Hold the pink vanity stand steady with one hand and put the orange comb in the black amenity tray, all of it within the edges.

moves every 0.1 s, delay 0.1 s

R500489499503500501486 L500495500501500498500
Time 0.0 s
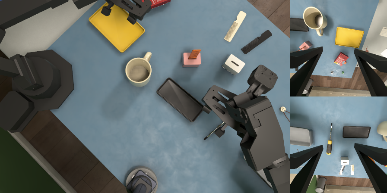C584 R552675257501600499421501561066 L490671325499600500421499561066

R500490501505498500500 L503497500498498499500
R499492504508496499500 L507501499495496500500
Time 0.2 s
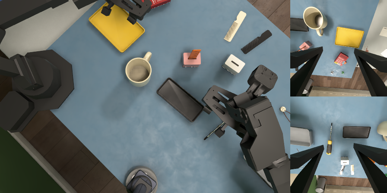C584 R552675257501600499421501561058 L490671325499600500421499561066

R498495510513492498500 L517508499489492502500
R496496516519489496500 L528516500484488504500
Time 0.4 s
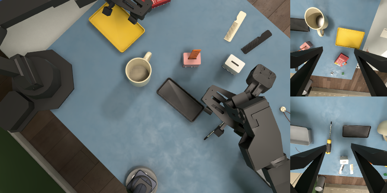C584 R552677258502600501420501560052 L490671325498600497420501560066

R494496525525485495500 L542525500479484506500
R491496533530483494500 L554534501475482507500
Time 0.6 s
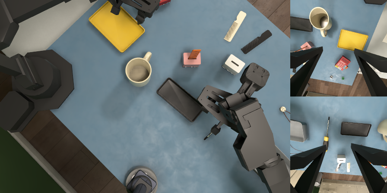C584 R551680262505599509416500555052 L495675324496599487416504554066

R489498541533481493500 L563541500473481507500
R487501547534480493500 L567545500473481507500
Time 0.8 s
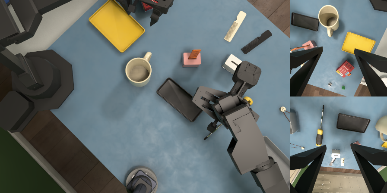C584 R550683266507598519413497548052 L501679324494597477412506547066

R486501550534479493500 L569546500473481507500
R486502551534478492500 L569546499474482507500
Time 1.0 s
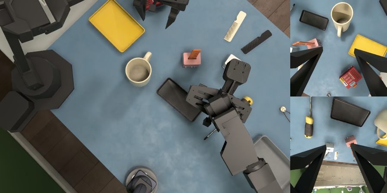C584 R548687275509591539407494535052 L514688324493591459406508533066

R486505549532479492500 L565543498474482507500
R487510544529481492500 L559539496475483506500
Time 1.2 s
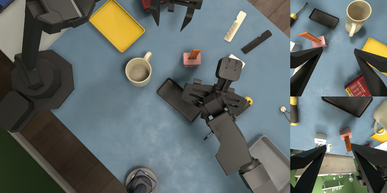C584 R546688283508582556403493524052 L524696324493584446403507522066

R489514536524483493500 L548532495478485505500
R491513528519486494500 L537524495481487503500
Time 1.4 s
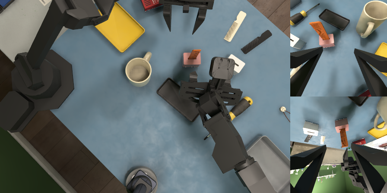C584 R544690290505573569401495513052 L533703323496575434401504511066

R494509521515489495500 L527515496485490502500
R497506515511492496500 L519507497489493501500
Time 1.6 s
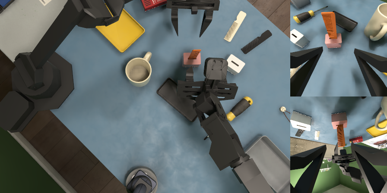C584 R543692294502565576400497505052 L539708321498568427400502504066

R498503510508494497500 L512501499493495500500
hold
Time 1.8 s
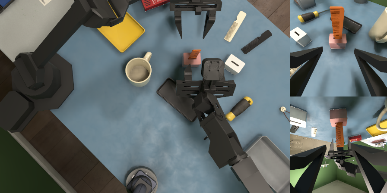C584 R542694296500561579400499501052 L541710321500564423400500500066

hold
hold
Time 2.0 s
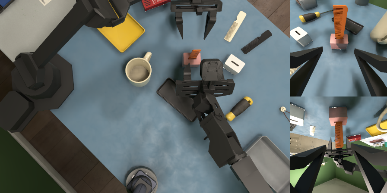C584 R542694297499560580400500499052 L542711320500562422400499499066

L503492501
R500497504501500501500 L503492497
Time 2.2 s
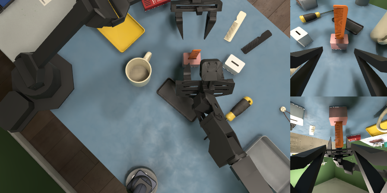C584 R542694297499559581400500498052 L542711320501562421400499499066

R499498508 L503492492501499497500
R498499513502500502500 L502496485501498498500
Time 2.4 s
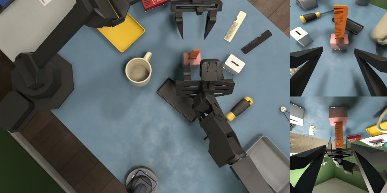C584 R542695297499560580400500499052 L542711320501562421400499498066

R498497517 L502496479
R498498519 L503492477
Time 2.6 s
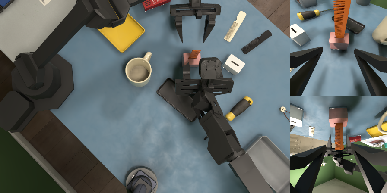C584 R542697299499560580400500499052 L542715318500561421400497497066

R498498519 L504490476503499495500
R498498518 L504491478
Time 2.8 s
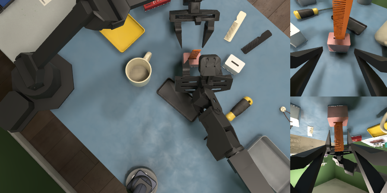C584 R542698301499560580400500499052 L541718314500561421400496497066

R498497516502500502492 L505490481
R499495513 L505488485
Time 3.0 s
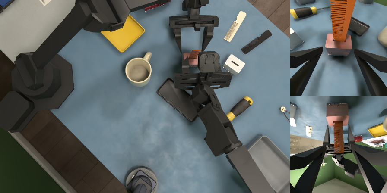C584 R541699303499560580400500499052 L541720311501561421400496496066

R499494511502500502494 L505485488502500495492
hold
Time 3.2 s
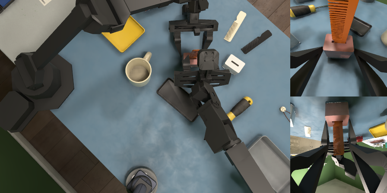C584 R541700305498560580400499499044 L541722309501561421400496496066

L505478496502500494492
R499489505503500501500
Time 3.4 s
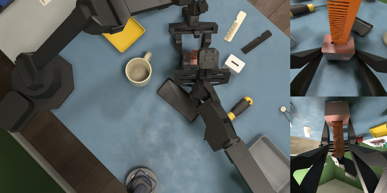C584 R541701306498560580400499499042 L541723307501561421400496496056

R499489504 L505476499502500494492
hold
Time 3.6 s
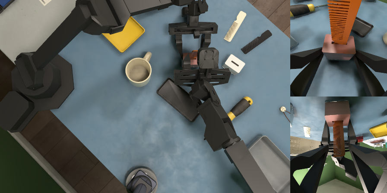C584 R541701306498560580400499499042 L541723307501562421400496496056

hold
L505479499
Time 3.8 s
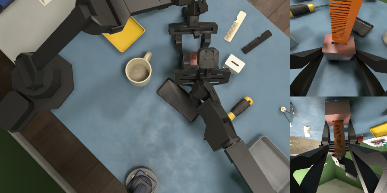C584 R541701306499559580400499499042 L541723307501562421400496496056

L505481499
L505482499
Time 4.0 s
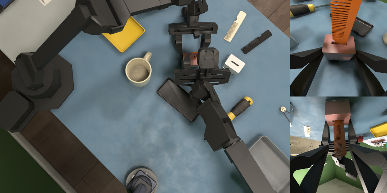C584 R541701306499559580400499499042 L541723307501562421400496496056

hold
hold
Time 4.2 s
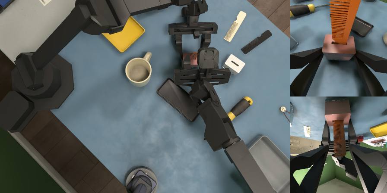C584 R541701306499559580400499499042 L541723307501562421400497496056

R499494503504500501500
R498498504506500500495
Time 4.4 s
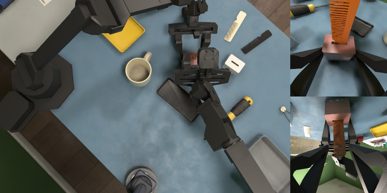C584 R541701306499559581400499499042 L541723307501562421400497496056

R498502504506499500500
R497504503505498499500
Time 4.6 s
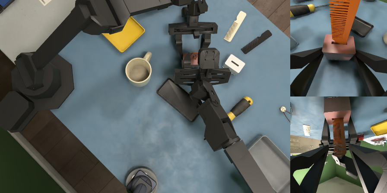C584 R542701307499557582400498500038 L541723307501562421400497496056

R497501502
hold
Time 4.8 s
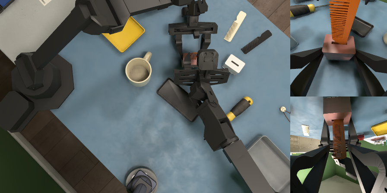C584 R541702307499555583400499499037 L541723307501562421400497496056

R498497500
R498496500501499500463
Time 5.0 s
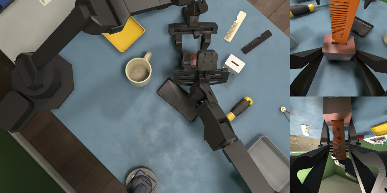C584 R541702307498555584400499499037 L541723307501562421400497496056

hold
hold
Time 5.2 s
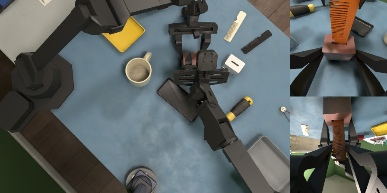C584 R541703307498554584400499498025 L541723307501562421400497496056

hold
R498494500501500501500
R498482500502500501500
R499470501504500502500
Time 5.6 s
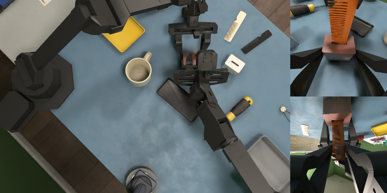C584 R541703307498554584400500498024 L541723307501562421400497496056

R498459500
R499449500505501503500
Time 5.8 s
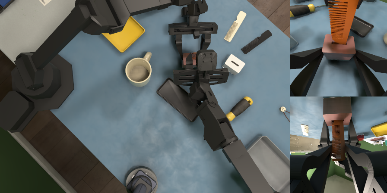C584 R541703307498555584400500498024 L541723307501562421400497496056

R499440500
R499431500507500504500
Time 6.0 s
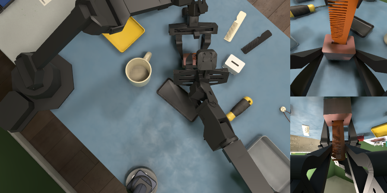C584 R541702307499556583400501498024 L541723307502562421400497496056

R498428500508500504500
R499429500
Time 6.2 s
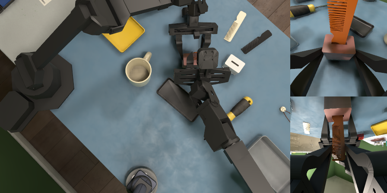C584 R541698307499556583400501499024 L541723307502562421400497496056

R499433500
R499438499
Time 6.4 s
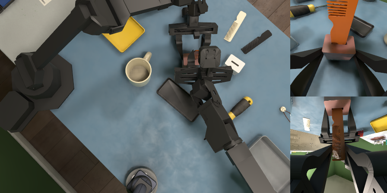C584 R541694307499555583400500499024 L541723307502562421400497496056

R499444499
hold
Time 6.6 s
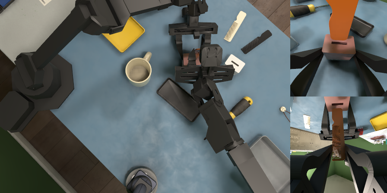C584 R541690307499555583400500499024 L541723307502562421400497496056

hold
hold
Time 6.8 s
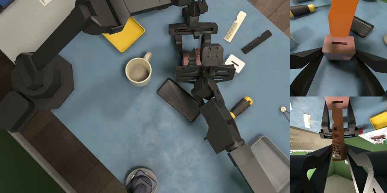C584 R541689307499555583400500499024 L541723307502562421400497496056

R499456498505503507500
R499454496504506510500
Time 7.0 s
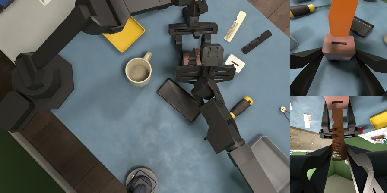C584 R541689307499555583400500499024 L541723307502562421400497496056

R499453494501511515500
R499452491499514518500
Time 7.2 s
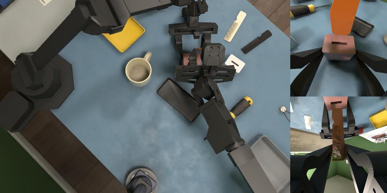C584 R541689306500556583400498502024 L541723307502562421400497496056

R499453488497518522500
R499456485495521525500
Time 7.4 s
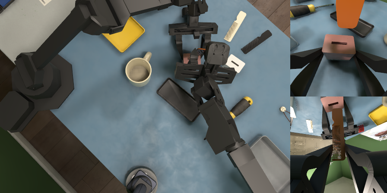C584 R542687305502560580401488512024 L541723307502562421400497496056

R499460483494523527500
R499464481494524527500
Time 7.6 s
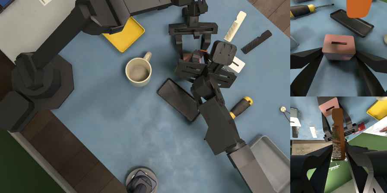C584 R542685303505564576406477525024 L541723307502562421400497496056

R499469479494524527500
R498472478493524527500
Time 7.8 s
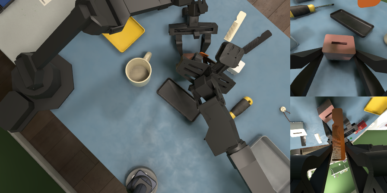C584 R542685300506570571414467539024 L541723307502562421400497496056

R498474477493524527500
R498474476494524527500
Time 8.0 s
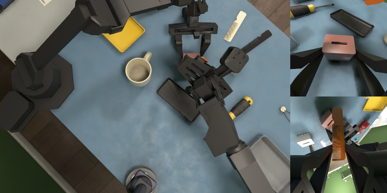C584 R541687297506575566426460553024 L541723307502562421400497496056

R498475476494524527500
R499479474494524527500
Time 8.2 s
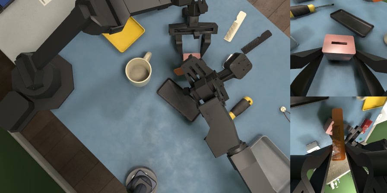C584 R541688294505579561436455563024 L541723307502562421400497496056

R500485473493524527500
R501489474493524527500
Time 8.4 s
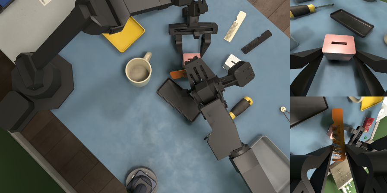C584 R540689291502582557452451573024 L541723307502562421400497496056

R501491475493524527500
R500492476493524527500
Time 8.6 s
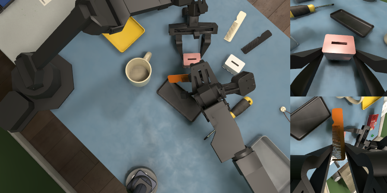C584 R540692286499586551469451582024 L541723307502562421400497496056

R500494477493524527500
R499496478493524527500
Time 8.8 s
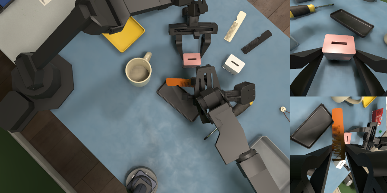C584 R540696282493589545492455589024 L541723307502562421400497496056

R499498479493525527500
R499499480493525526500
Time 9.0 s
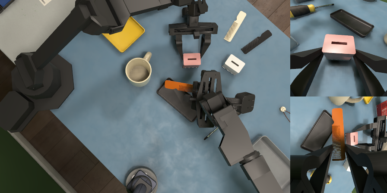C584 R540700278487590540510461591024 L541723307502562421400497496056

R499500482494525526500
R499501484494524526500
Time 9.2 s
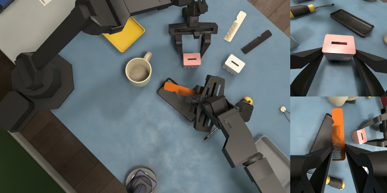C584 R539704275480591537527469591024 L541723307502562421400497496056

R499501488495523525500
R499499491495521523500
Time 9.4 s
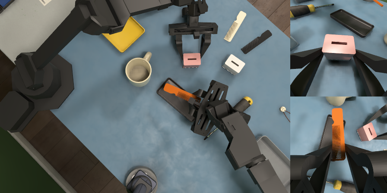C584 R539708272474590535543478588024 L541723307502562421400497496056

R499496494497518520500
R499492496498515516500
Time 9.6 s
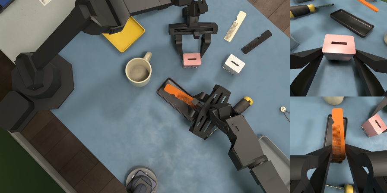C584 R539712270468589534554488583024 L541723307502562421400497496056

R500489498500512513500
R500485500501509510500
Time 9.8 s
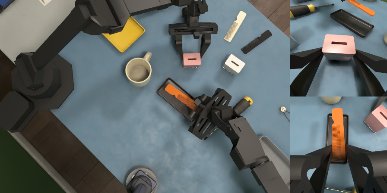C584 R539715269464587533561495579024 L541723307502562421400497496056

hold
R499479503
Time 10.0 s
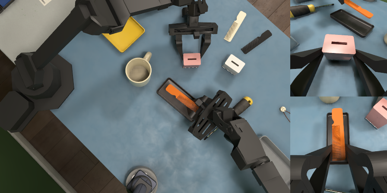C584 R539716268463587533564498577024 L541723307502562421400497496056

hold
hold
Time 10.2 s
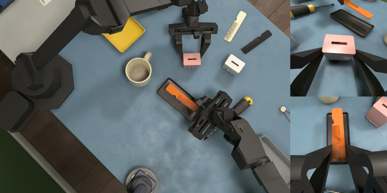C584 R539717268462586533566500575024 L541723307502562421400497496056

R500488502503501502500
R500500501502501501500
R500510500
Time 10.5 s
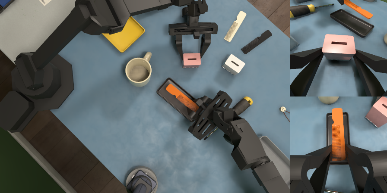C584 R539717268462586534566500575024 L541723307502562421400497496056

R499518499501501501500
R499523498
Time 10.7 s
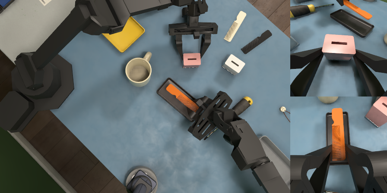C584 R539718268462586535566499575024 L541723307502562421400497496056

R499522498
R498517499
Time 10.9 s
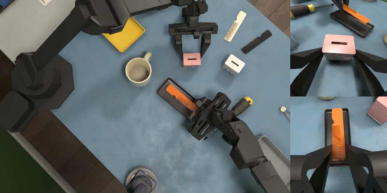C584 R539721268462586535566500575024 L541723307502562421400497496056

R498512500
hold
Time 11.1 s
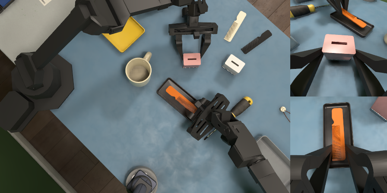C584 R539725268461586535566500575024 L541723307502562421400497496056

hold
hold
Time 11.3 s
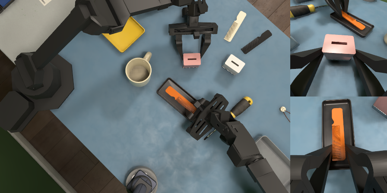C584 R539727268462586535567500575024 L541723307502562421400497496056

hold
R498488504503500501500 L503488501501500497500
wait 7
R498488504503500501512 L503488501501500497510
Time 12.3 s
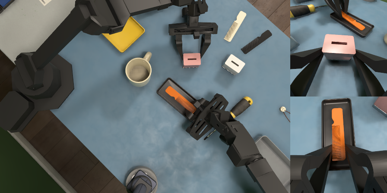C584 R539727268461586535567500575024 L541723307502562421400497496056

hold
hold
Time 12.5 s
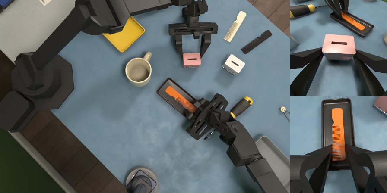C584 R539727268461586535567500575026 L541723307502562421400497496056

hold
R498489503502500501500 L503487501
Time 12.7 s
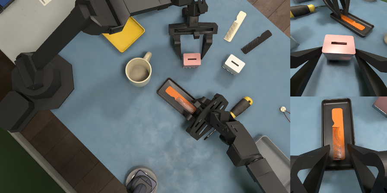C584 R539727268461586535567500575036 L541723307502562421400497496066

R498492501 L504482501
R498493500501500500500 L504477501501500496500
R498485500502500501500 L505475505
R499475500 L505473509502500495500
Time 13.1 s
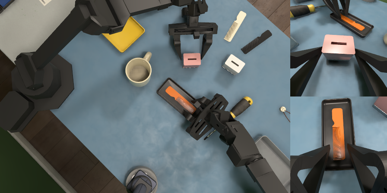C584 R539727268462586535567500574036 L541723307501561421400497496066

R500464501503500502500 L506468515
R501452501505500502500 L505463520
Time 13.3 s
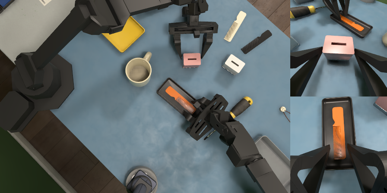C584 R539727267462586533567501574036 L541722308501561421400497496066

R503440502 L504459523
R506435501 L503457525
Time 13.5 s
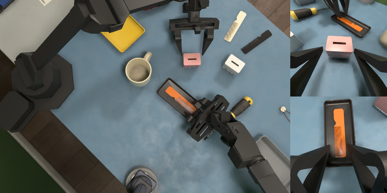C584 R539724266462586533567501575036 L542719310502562421400497496066

R508435498 L502457525501500497500
R509436497 L502459523500500498500
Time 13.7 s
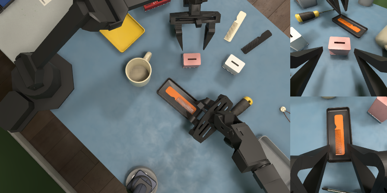C584 R540719266462586534567500575036 L542715313502562421400498496066

R509440497 L501464521
R508444497506501502508 L501470518499500499500
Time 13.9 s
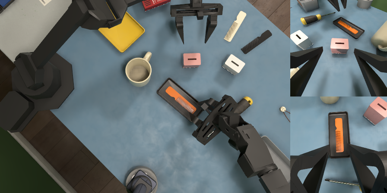C584 R542711264462586534567500575036 L542708317502562421400498496066

R507450499 L501475514
R504456500 L501479511
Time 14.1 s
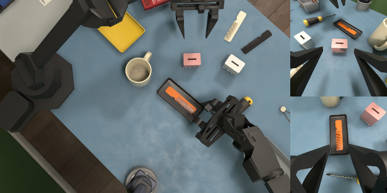C584 R543708264462586534567500575038 L542705319502562421400498496066

R503464501 L501484507
hold
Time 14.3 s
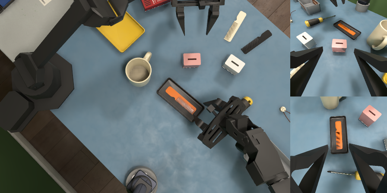C584 R544704263462586534567500574044 L542703321502561421400497496066

hold
hold
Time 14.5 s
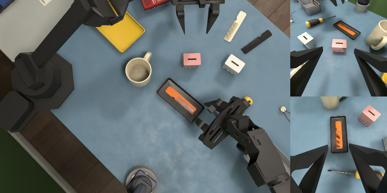C584 R544703263462586534567500574044 L542702322502561421400497496066

hold
hold
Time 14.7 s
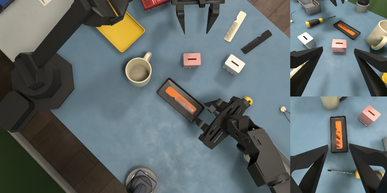C584 R544703263462586534567500574044 L542702322502561421400497496066

hold
hold
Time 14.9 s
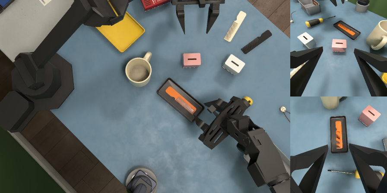C584 R544703263462586534567500574044 L542702322502561421400497496066

hold
hold
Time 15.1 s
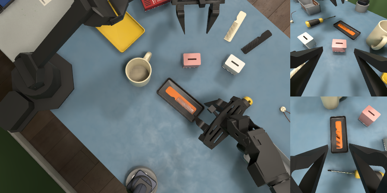C584 R544703263462586534567500574044 L542702322502561421400497496066

hold
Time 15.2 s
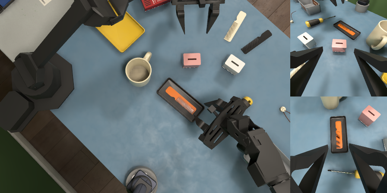C584 R544703263462586534567500574044 L542702322502561421400497496066

hold
hold
hold
hold
hold
hold
hold
hold
hold
hold
hold
hold
hold
L501492501
done
